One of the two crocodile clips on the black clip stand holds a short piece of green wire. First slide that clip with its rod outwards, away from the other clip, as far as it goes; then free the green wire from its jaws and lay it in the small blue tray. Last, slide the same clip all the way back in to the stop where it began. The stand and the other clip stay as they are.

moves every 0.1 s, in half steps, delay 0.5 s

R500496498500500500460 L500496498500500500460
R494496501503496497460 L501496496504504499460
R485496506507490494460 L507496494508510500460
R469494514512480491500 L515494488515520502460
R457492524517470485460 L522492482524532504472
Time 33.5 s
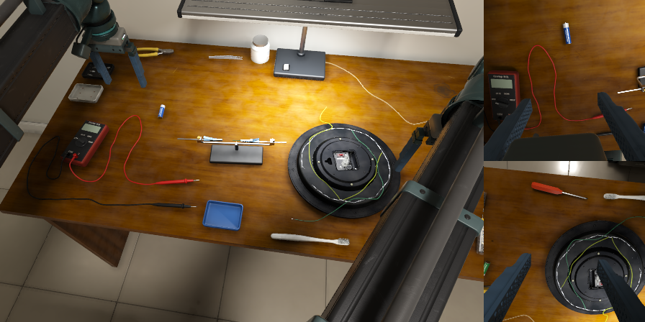C557 R587643335500600500401500515080e571580315 L426643401500600500599500485080e423580376

R444488531524462479461 L527488477532540504500
R439482534525458477500 L531482476534544504500
R437478535527456477500 L533478477536544503500
R435472537527454477500 L535472476536546503500
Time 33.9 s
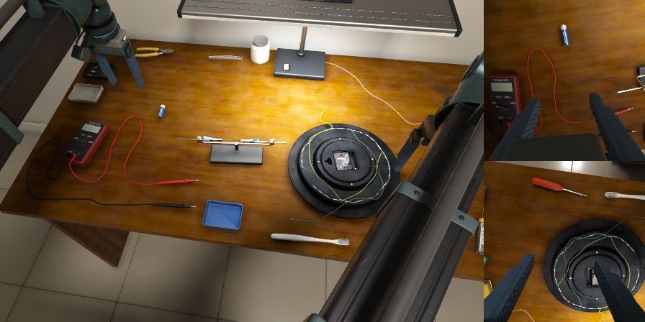C557 R585643336503600504401503510066e569580315 L427643400500600504598501480053e423580373

R435468537527454477500 L535468475536546503500
R435464537527454477500 L535464475536546503500
R435460537527454478500 L535460476536546503500
R437458535527456478500 L533458477536546503500
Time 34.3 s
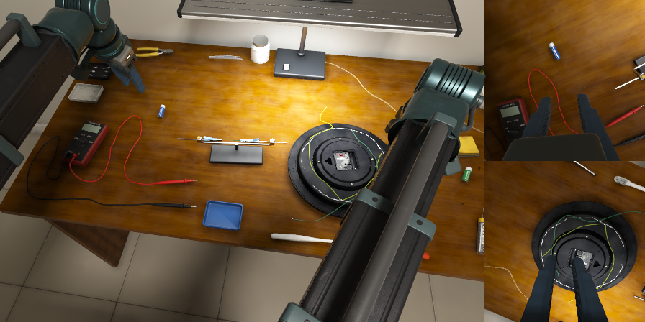C557 R573640343514596523403518483019e553580309 L434640396501596527587512453032e428580357

R437454535527456477500 L535454475536546503500
R435452535527454477500 L535452475536546503500
R435450537527454478500 L535450475536546503500
R437450537527454478500 L533450477536546503500
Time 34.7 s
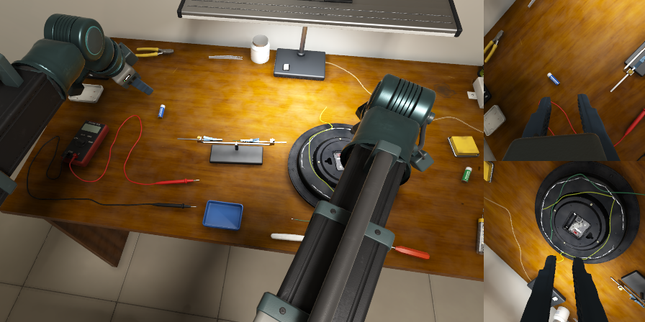C557 R560634351519586547419540458019e537580302 L442634391512586549567530432032e429580337

R437450535527454477500 L533450477536546503500
R435448535527454477500 L535448475536548503500
R439450534527456477500 L535450475534546504500
R444454531524460479500 L531454477532542504500
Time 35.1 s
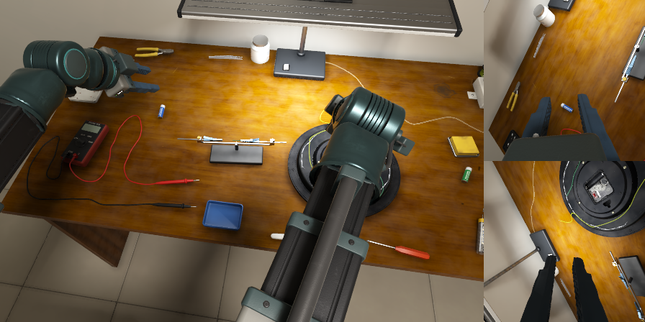C557 R546625359513572568445562445019e528580295 L449625386529571564540551424032e426580323

R455462524521466484500 L526462481528534503500
R469474514513476488500 L517472485519524501500
R481484507509486494500 L510482491511514501500
hold
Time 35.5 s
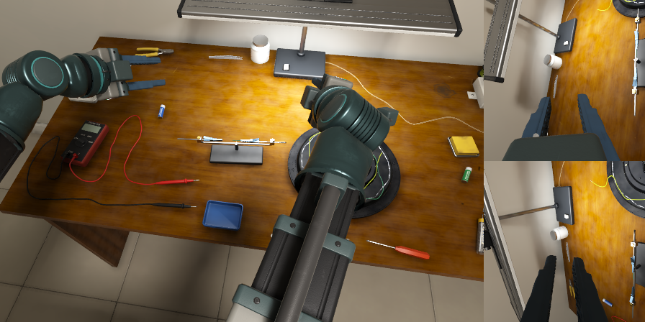C557 R532615368498556583476580445019e523580294 L457615381550555566513571431032e421580315

hold
L499496496500500500500
hold
hold
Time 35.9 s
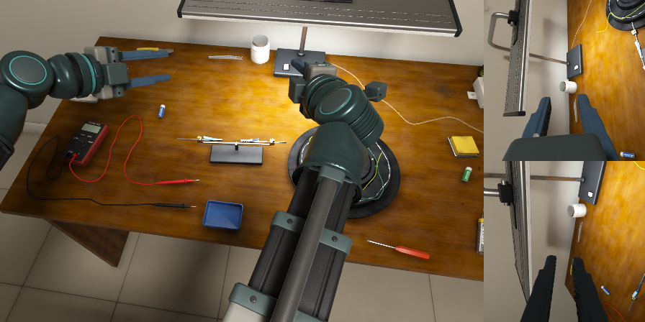C557 R524609373485546587496588453019e523580295 L462608378563545563497582443032e418580314

R499496496 L499496496
hold
hold
hold
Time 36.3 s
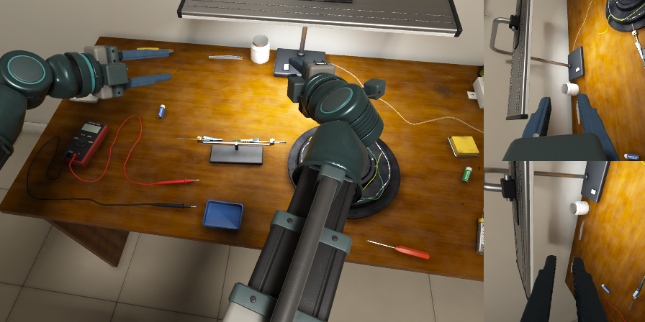C557 R523609373484546588497588453019e523580296 L462608377564545562497583444032e418580314

R500498498 L499498496
R499504496e500506498 L499504496e498506500
R499512496e498516499 L500512498e498516500
R500522498e500526500 L498522499e498526500
R500532498e500534500 L498530499e498534500
R500540498e498540500 L500540498e500540500
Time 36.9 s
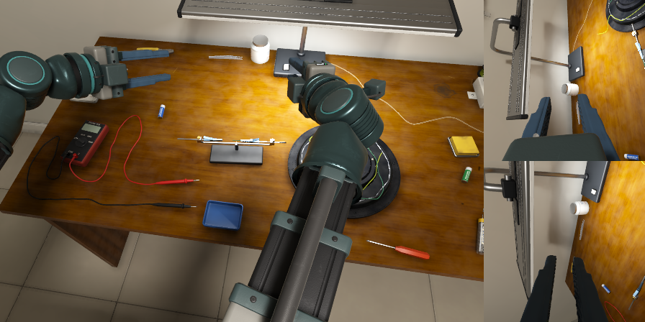C557 R523609373484545588497589454019e523580295 L462608377564545563497583444032e417580313

R500548498e499544502 L500548498e500544502
R500554498e499544504 L500554498e503544503
R498550499502500500500e499544502 L500550498e500544502
R498548499e498544500 L500548498e500544502
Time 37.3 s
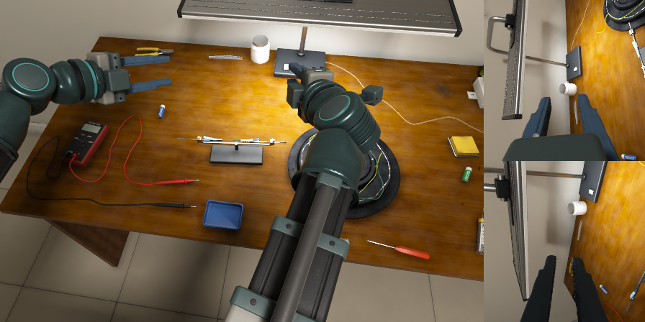C557 R523612372484546588497588454019e523583295 L462612377564545562497583444032e417583313

R500546498e500544500 L499546496e500544500
R500548498e500544500 L499546496e500544500
R500548498e500544500 L500546498e500544500
R500546498e500544500 L500546498e500544502
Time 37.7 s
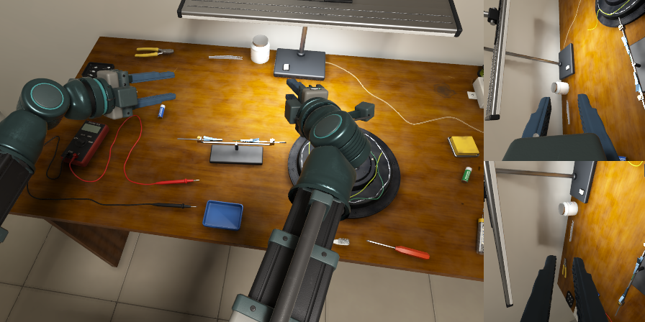C557 R523623372485547587497588452019e523592296 L462623377564546562496582443032e418592314

R500546498e500544500 L500546498e500544502
R499546496e500544500 L500546498e499544502
R499546496e500544500 L498546499e499544502
R500546498e500544500 L498546499e498544500
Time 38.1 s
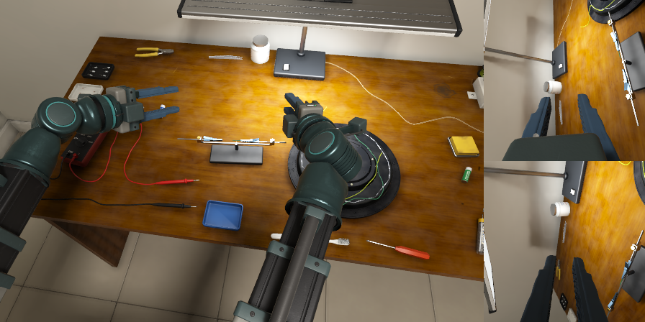C557 R523633373485547587497588452019e523602296 L462633377564546562496582443032e418602313

R500546498e500544502 L500546498e500544500
R500548498e500544502 L500548498e500544502
R500546498e500544500 L500546498e500544500
R500546498e500544502 L500546498e500544500
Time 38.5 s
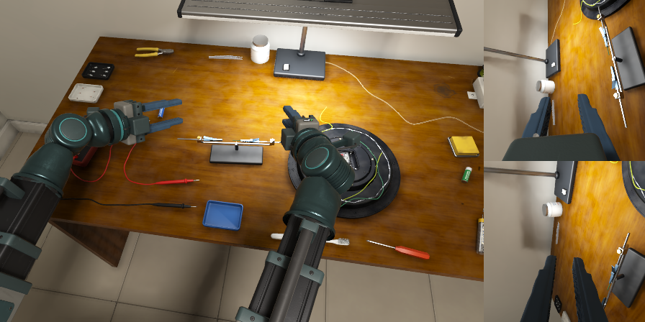C557 R523643372485547587498588452019e523612296 L462643377564546562496582443032e418612314

R500546498e500544500 L500546498e500544500
R500548498e500544502 L500548498e500544502
R500548498e500544502 L500546498e500544500
R500546498e500544500 L500544498e500544500
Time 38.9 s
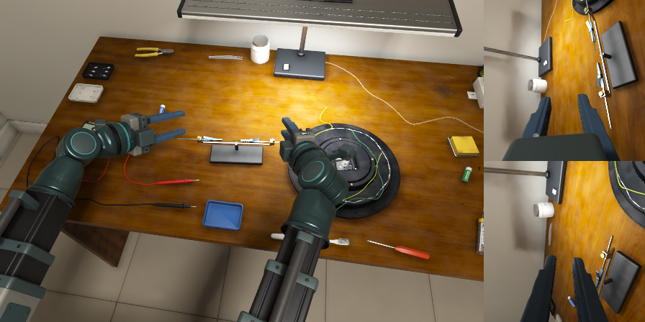C557 R523653372485547587497588452019e523622296 L462653377563546562496582443032e418622314

R500544498e500544500 L500544498e498544500
R500540498e500544498 L500540498e498544499
R498532499e499542496 L498532499e498542499
R498520499e500528498 L498520499501500498500e498528499
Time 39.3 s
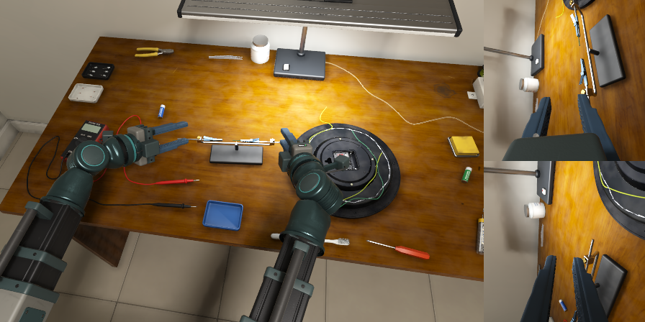C557 R523663372485547587497588452019e523632296 L462663377563546562496582443032e418632314

R500508498e500514500 L500508498e498514500
hold
R500498498
hold
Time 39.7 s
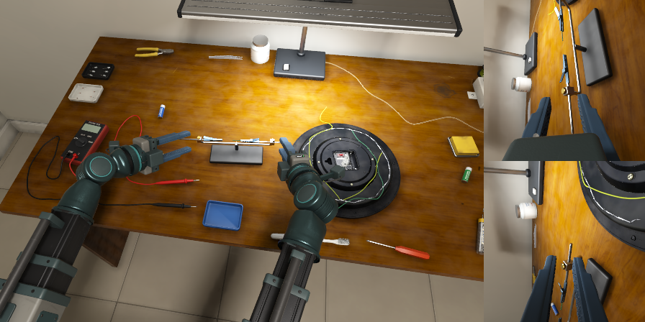C557 R523673372485546587497588453019e523642295 L462672377564545562496583444032e418642313

hold
R499500511498500500500 L510502508498500500500
R500504523 L519506518496500501500
R498506525496502501500 L522508521494500501500
R497506521496502499500 L519506518494500501500
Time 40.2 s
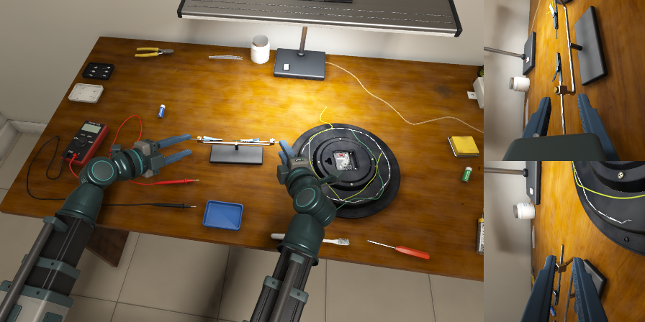C557 R523675372485545588497589454019e523646295 L462674377564544562497583444032e417646313

R496504517494500500500 L516506514492500500500
R498504515 L513506511492500500500
R498502509 L508502506
R498500500500500500500
R498498499500500500480 L500498498500500500468
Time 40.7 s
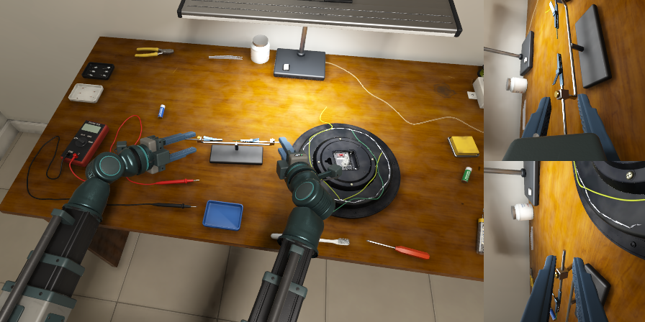C557 R523676376485547587496588452019e523647299 L465676380564546561496581442032e420647317

R500496498
L500496498
hold
hold
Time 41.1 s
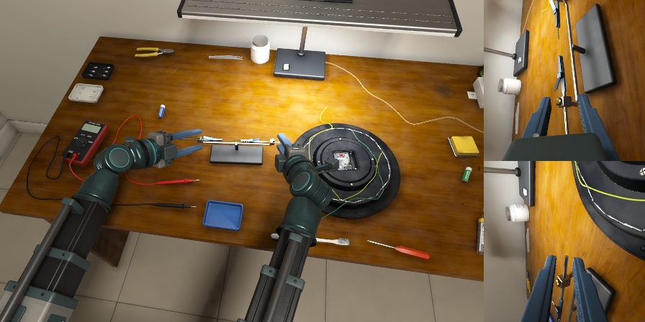C557 R523678380485550585497586449019e523646304 L468677383564549559496579438032e423646322

hold
hold
hold
hold
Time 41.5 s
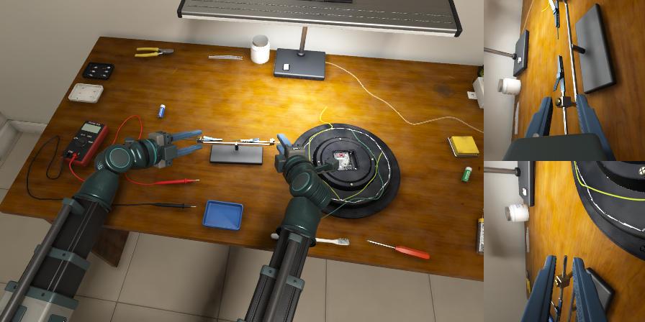C557 R523678380485550585497586449019e523646304 L468678383564549559496579438021e423646322

hold
hold
hold
hold
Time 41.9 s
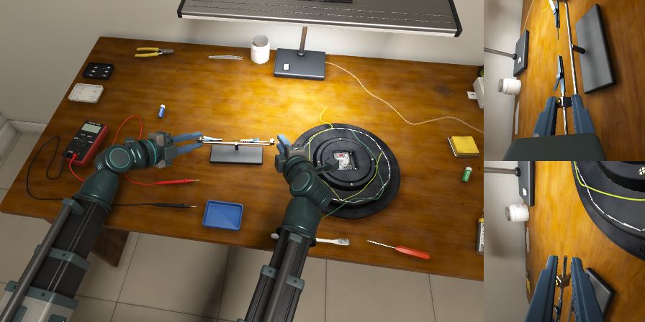C557 R523678380485550585497586449008e523646304 L468678383564549559497579438017e423646322

hold
R498496500 L500496500
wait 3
R508496498
R516496498 L498496499
R520496497
R522496496
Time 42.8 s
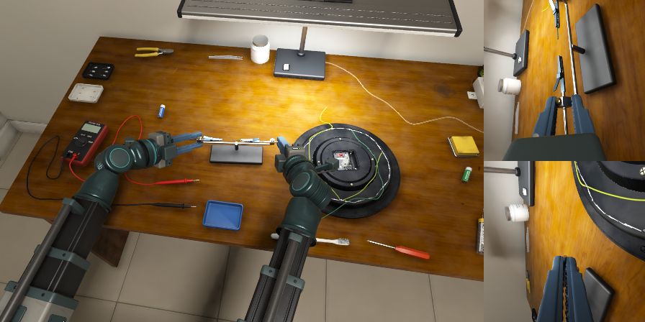C557 R523678380485550585497586449002e523646304 L468678383564549559497579438017e423646322

R520496497
R518496497 L496496499
R512496497
hold
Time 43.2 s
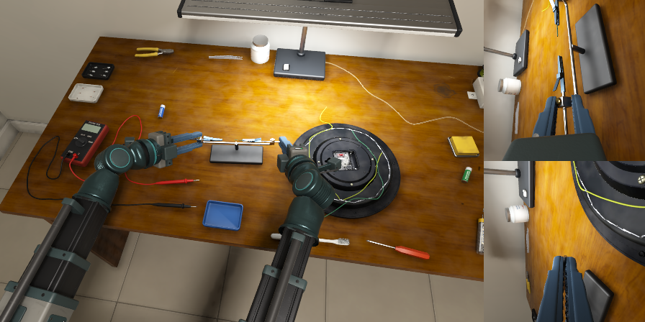C557 R525678380485550585497586449002e524646304 L468678383564549559497578438017e423646322

hold
R501496498500502500520 L498496499500500502510
R500496498500502500528 L498496499500500502515
hold
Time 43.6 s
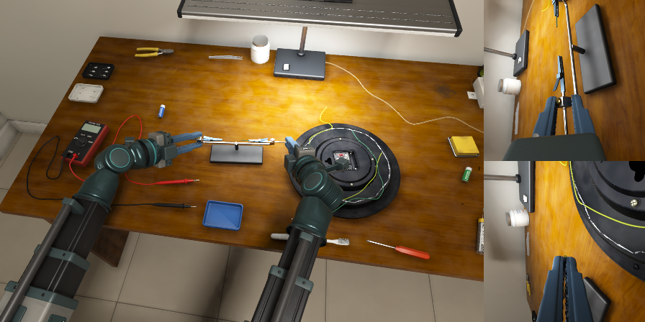C557 R528678380484550585497586449002e527646304 L468678383564549559496578438017e423646322

hold
R500496498 L500496498
hold
hold
R497496497 L501496496502500500500
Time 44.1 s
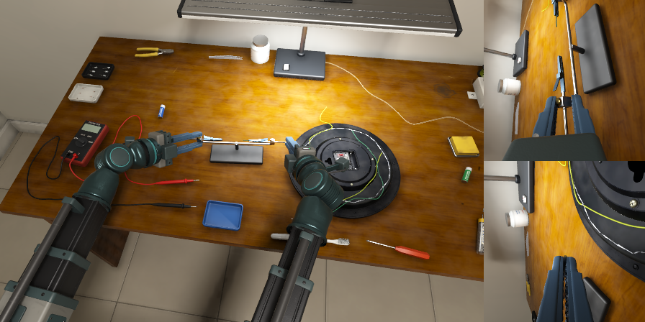C557 R528678380485550585496586449002e528646304 L468677383564550559496578438023e423646322

R495490489504500499500 L500486485508500498500
R489484480508500498500 L508478473514500498484
R472482480508500500500 L541478473512500499500
R455486487506500500500 L577486478508500500500
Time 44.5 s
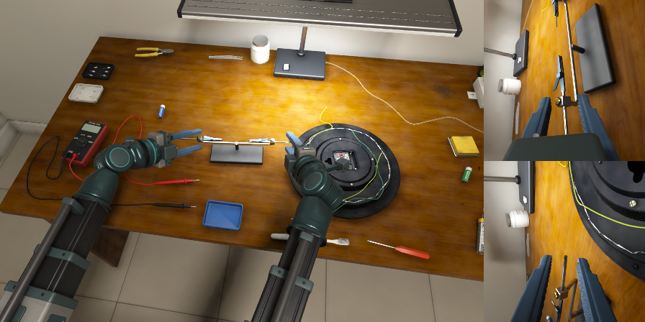C557 R528678380485550585496586449030e527646304 L468677383564550559496579438032e423646322

R445490496 L596494488
R442494500 L599496491
R453498504 L582498497498500499500
R467498507 L562500501
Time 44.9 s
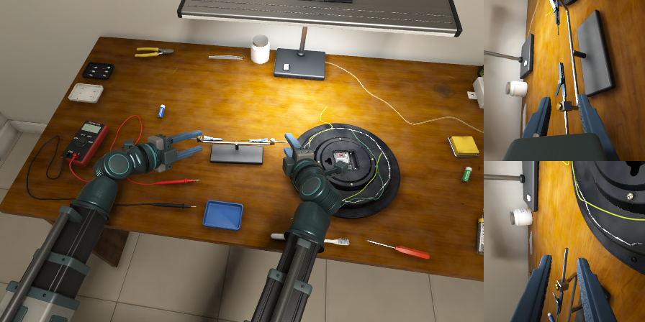C557 R527676377485547587497588452030e526646301 L470675380564545562496582443032e423646318

R483498504 L533500502498500500500
hold
hold
hold
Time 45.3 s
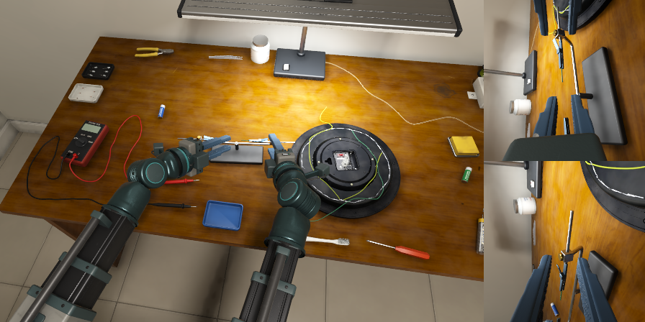C557 R517675376485545588497589454030e517646298 L488674378564544563496584445016e439646315

hold
R497502505498500499500 L503500503498500499500
R497506513496500499500 L508504508496502499500
R498508515494500501500 L511506510494502500500
R499506511494500501500 L508504508496500499500
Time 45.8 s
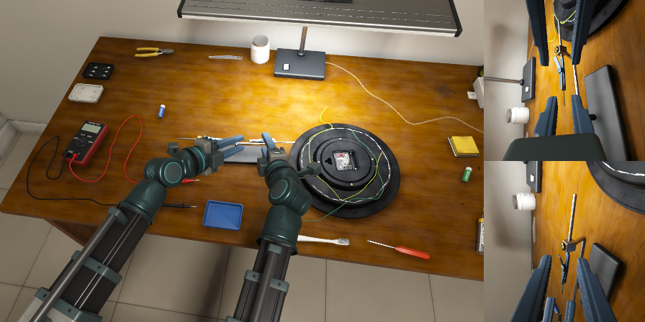C557 R512675377485546588497588454030e514646299 L496675378564545562496583444016e446646316

R497502505 L505500503
R498498500 L502498500500500500500
hold
L500498498500500500484
hold
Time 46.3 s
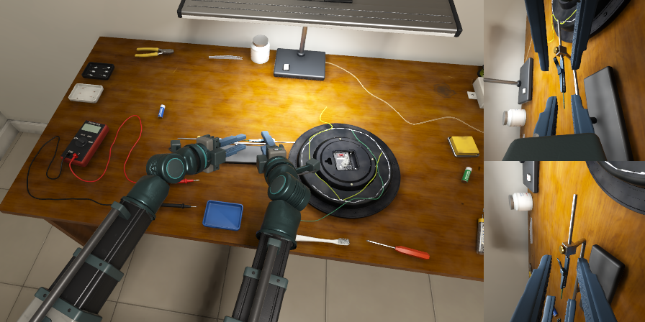C557 R512677380485548586496587451030e514646303 L498676380565547560496581441016e447646319

hold
hold
hold
hold
hold
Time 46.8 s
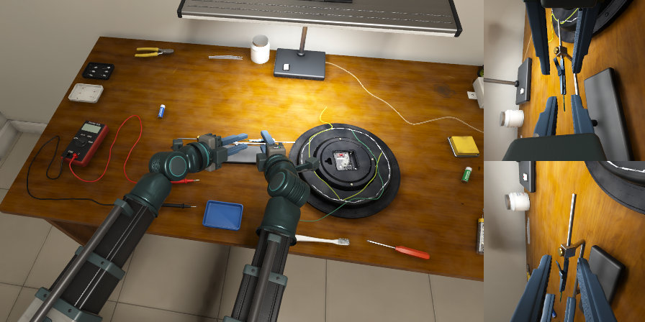C557 R512677381485549586496586450030e514646304 L499676380564548560496580440016e448646320

hold
R500498498500500500470
hold
hold
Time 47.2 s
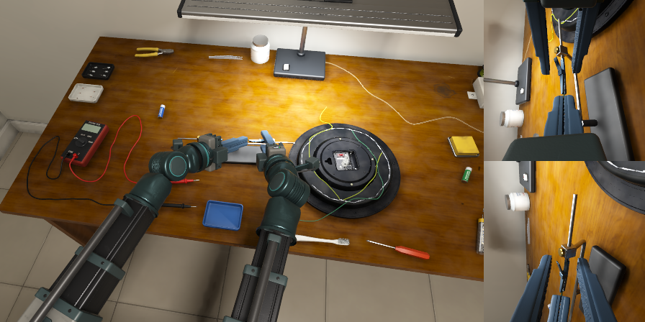C557 R512677381485549586496586450030e514646304 L499676380564548560496580441000e448646320

hold
hold
hold
hold
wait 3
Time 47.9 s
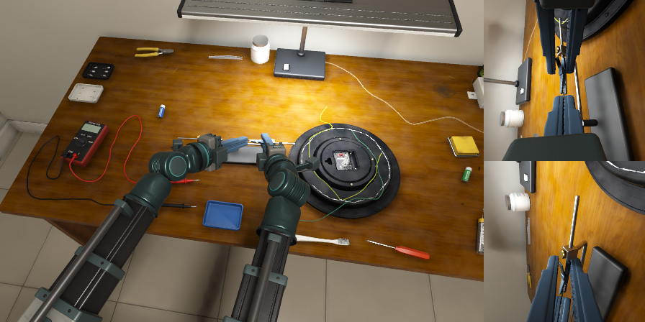C557 R512677381485550586497586449008e514646304 L499676380564547560496580441000e448646320

L491494488497502495500
L483492475491504488500
L482492463481506482500
L486496454474506480500
L484502444468508481500
L480508437465510486500
L478512438464510489500
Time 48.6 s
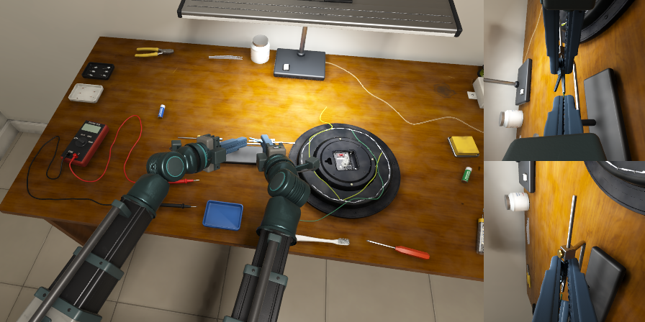C557 R512677381485549586496586450007e514646304 L498676379566547559498579439000e447646320

L475512436463508493500
L477514436464510495500
L477514436464510497500
L476514438463508499500
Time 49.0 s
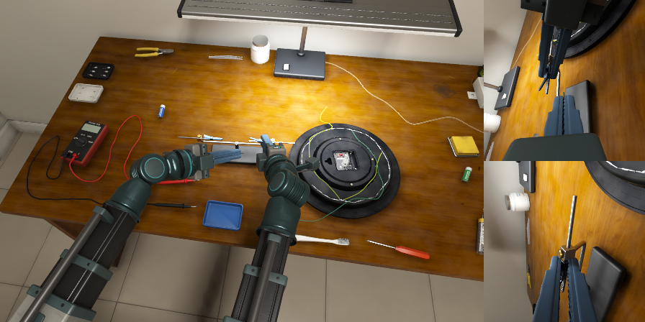C557 R512677381485549586496586450007e514646304 L495676370574547548504567426000e439646317

L476514438463508501500
L475514436462508504500
L477514436462508506500
L479512443469506506500
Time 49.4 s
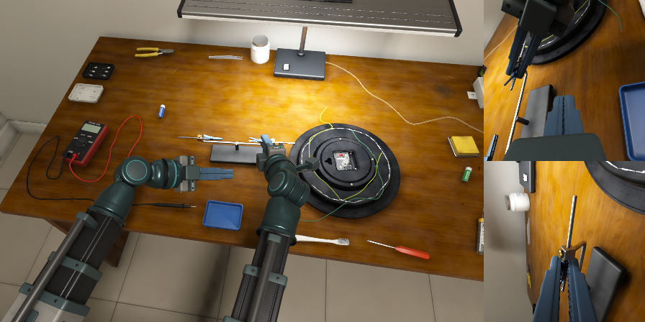C557 R512677381485549586496586450007e514646304 L489680355581553526502542409000e432646315

L482508455477504506500
L489504474487504505500
hold
L500498498500500500500
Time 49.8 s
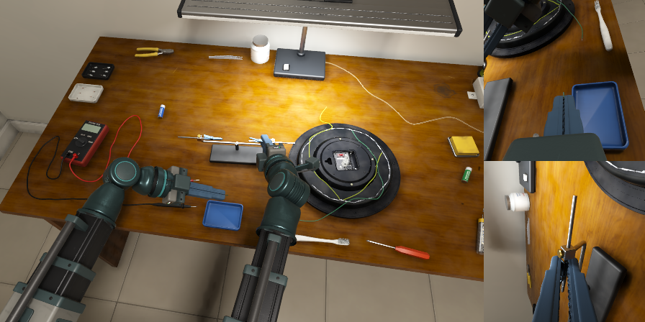C557 R512677381485549586496586450007e514646304 L484683341581558506497515401000e427646313

hold
L500500498500500502500
L504510501500500508500
L507520502502500514500
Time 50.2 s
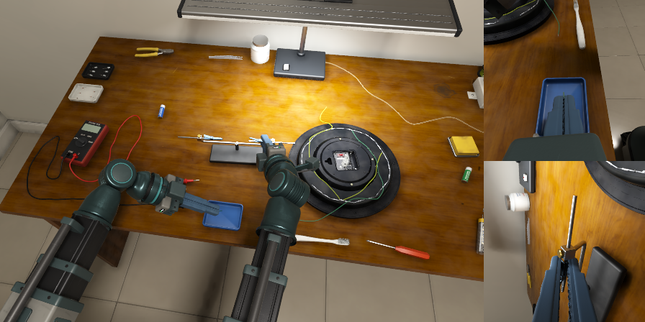C557 R512677381485549586496586450007e514646304 L481685334579562495493500400000e426646312

L505522503502500514500
L504518501501500512500
L504516499501500512500
L503514497501500510516
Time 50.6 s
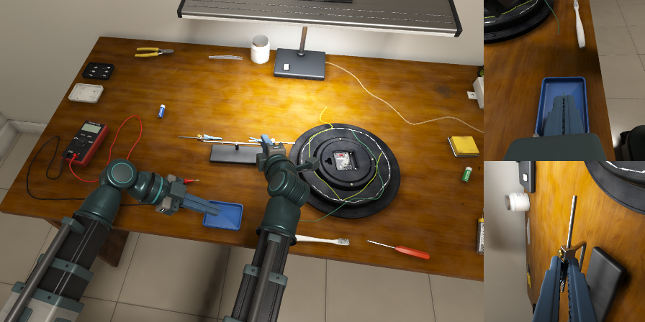C557 R512677381485549586496586450007e514646304 L482686334578563495494500400000e426646313

L501506498501500506500
hold
hold
hold
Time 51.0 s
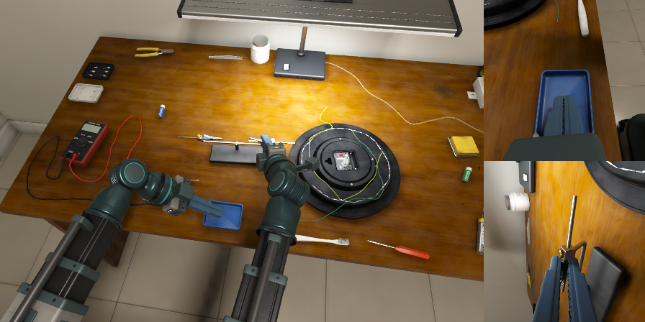C557 R512677381485549586496586450007e514646304 L483690334571570495494500400000e430646313

hold
hold
hold
L494480500509498487500
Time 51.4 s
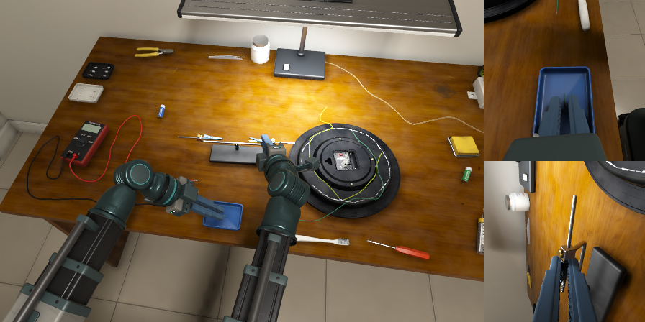C557 R512677381485549586496586450007e514646304 L483692334568573496494500400015e433646313

L486464503519498477516
R498496499 L479462516526496479500
L476468535533494483500
L475474548537494491500
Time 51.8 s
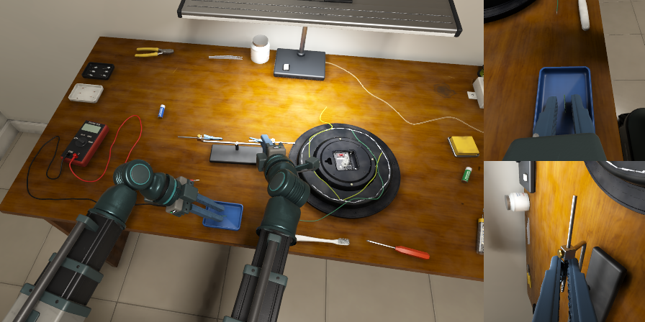C557 R512677381485549586496586450007e514646304 L483692334569573496494500400016e433646313

L472478553538494494500
L473478555537492499500
L471478557537492501500
L472478559538492503500
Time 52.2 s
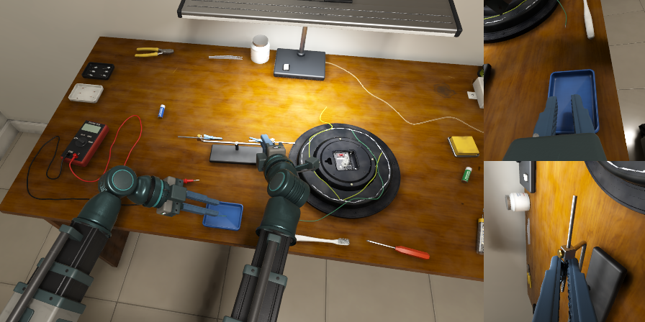C557 R512677381485549586496586450007e514646304 L480686337577563507497516401016e426646309

L470478561538492505500
L468478562537492507500
L467476564537492509500
L466474569538492511500
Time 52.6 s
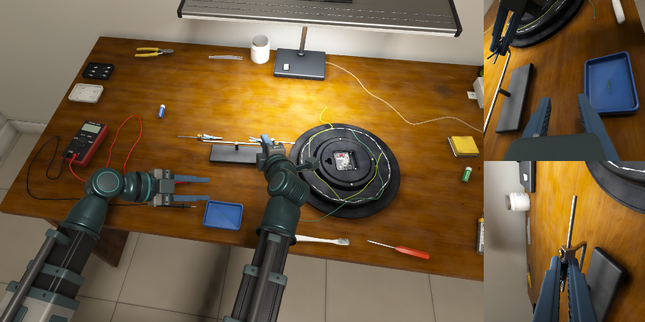C557 R512677381485549586496586450007e514646304 L474682349578556528502542409032e421646307

L468476568534492512500
L485486564527494516500
L503498551519496516500
L507500529511498512500
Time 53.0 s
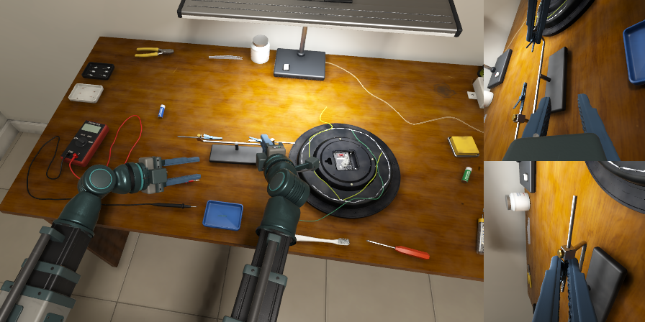C557 R512677381485549586496586450007e514646304 L468677363573549547504566425032e417646308

hold
hold
hold
hold
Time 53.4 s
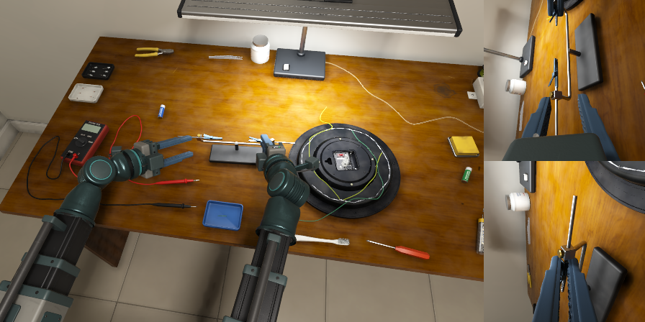C557 R512677381485549586496586450007e514646304 L463674377566545560499581441032e417646314

hold
L509502510496504499500
L518506520494506500500
L519508524492504500500
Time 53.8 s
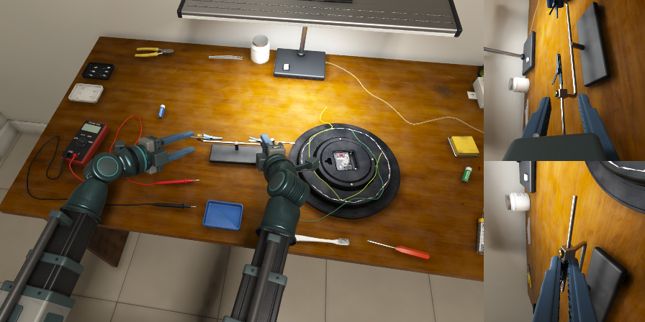C557 R512677381485549586496587450007e513646304 L464675379564545562496583444032e419646316

L517508516492502500500
L510504508
L502500500498500500500
hold
L500498498500500500468
hold
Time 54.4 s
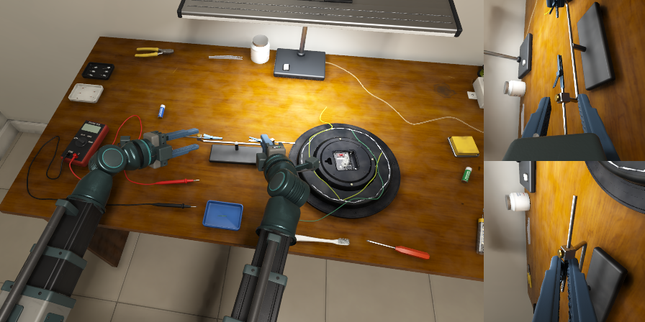C557 R512677381485549586496586450007e514646304 L467676383566547558495580441032e421646322

hold
hold
hold
hold
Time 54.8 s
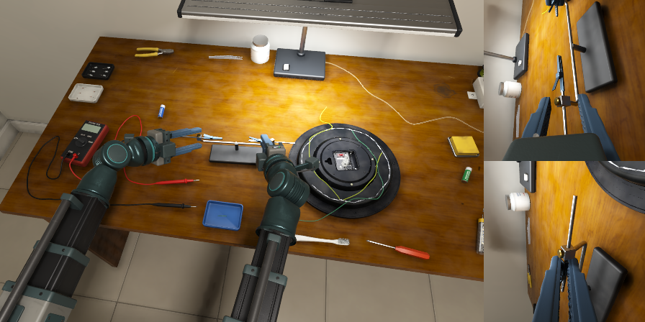C557 R512677381485549586496587450007e513646304 L468677384566549557494579439032e422646324

hold
hold
R493498498
R485498500
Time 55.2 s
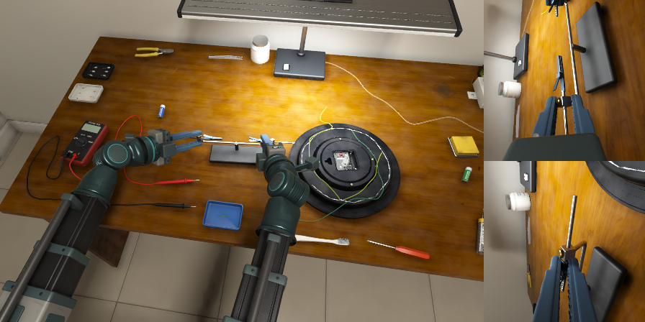C557 R512677381485549586497587450007e513646304 L468677384566549557494579438017e422646324

R477498500
R477498500 L502496500
R477498500
R479498499
R487498499
hold
L503496497
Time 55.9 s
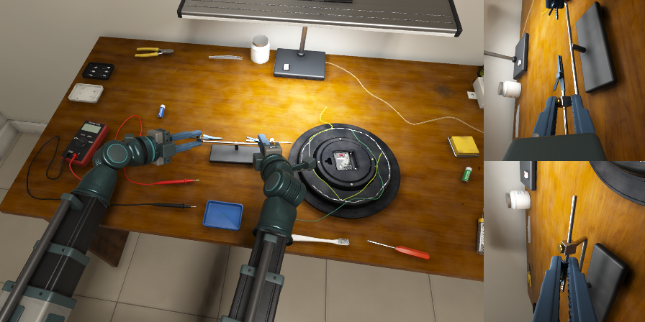C557 R509677381486549586496587450007e511646304 L468677384566549557494579438017e422646324

hold
R495498497500498500515 L503496497500500500510
R497498497 L501496498500500500507
R498500499498498500523 L501496498500500500515
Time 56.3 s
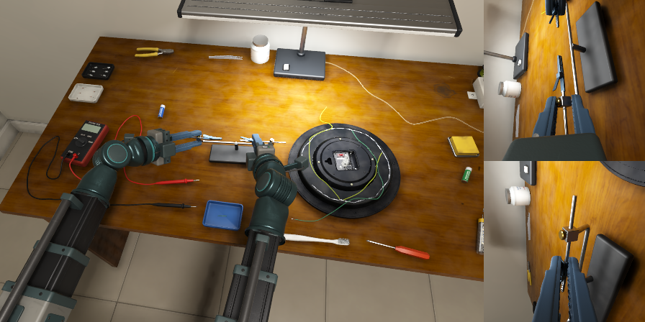C557 R506677381486549586496587450007e508646304 L468677384566549557495579438017e422646324

hold
hold
hold
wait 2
R501494496502500500500 L495496497502500500500
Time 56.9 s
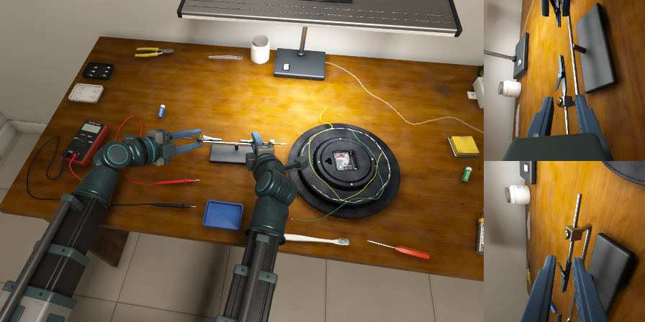C557 R506677381485549586497587450027e509646304 L468677384565549557495579438024e422646324

R507488480506502500500 L483488490506500500500
R513480464510502499530 L468480479512500499528
R520474447512502499500 L454474466516500498500
R527470437514502498500 L444470461518500497500
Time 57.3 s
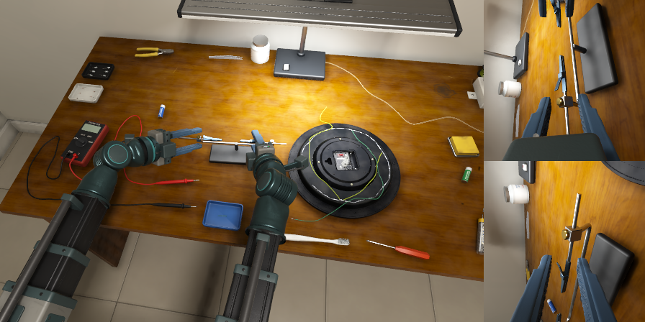C557 R506677381485549586497586450030e509646304 L468677384566549557495579438032e422646324

R533466427516500500500 L436468452520500497500
R535466427516500500500 L436466451520500497500
R528472439512500499500 L448472460516500498500
R520480456510500498500 L464480472512500499500
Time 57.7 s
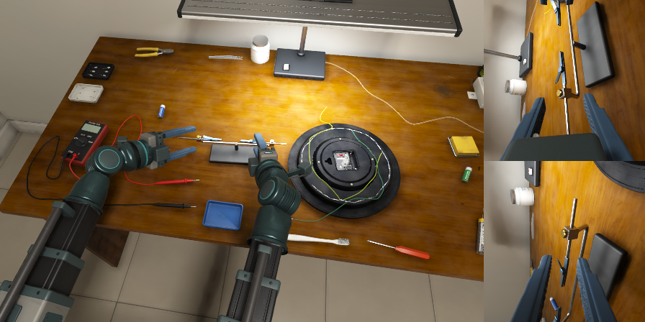C557 R508675376486545588497589454030e509646299 L463675381566546560495582443053e419646320

R511488477 L480488485
hold
hold
hold
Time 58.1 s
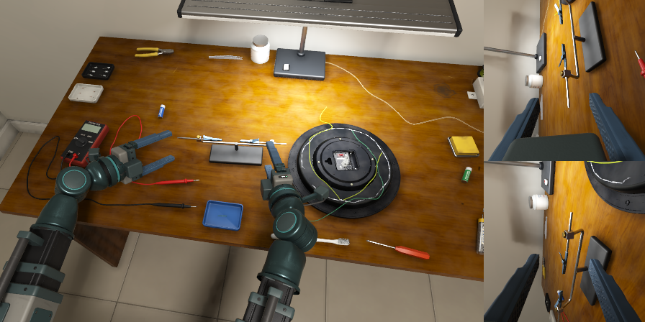C557 R515669361487535593497593464060e513646283 L450669371566536566497589455060e408646307

hold
hold
hold
hold
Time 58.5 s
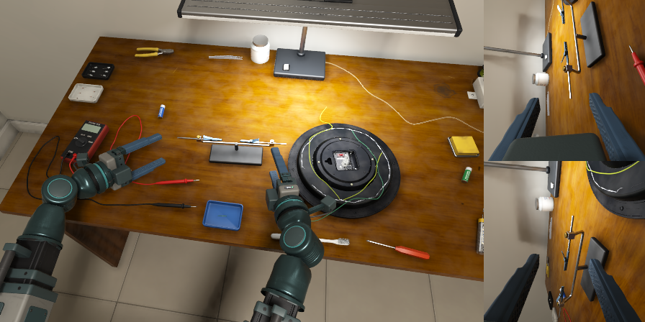C557 R517667357487533594498594467060e515646276 L446667369567533567497591459060e404646302

hold
hold
hold
hold
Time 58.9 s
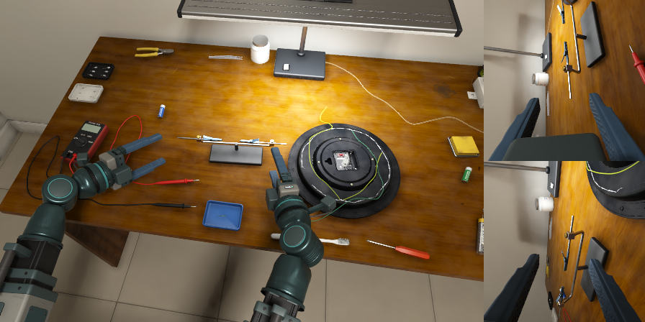C557 R517667357487533594498594467060e515646277 L447667369566533567497591458060e404646302

hold
hold
hold
hold
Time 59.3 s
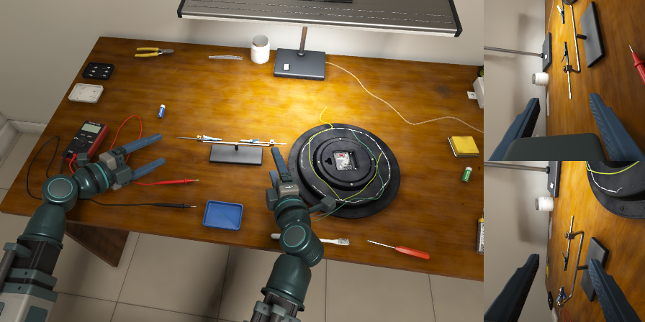C557 R517667357487533594498594467060e515646277 L447667369566533567497591458060e404646302

done
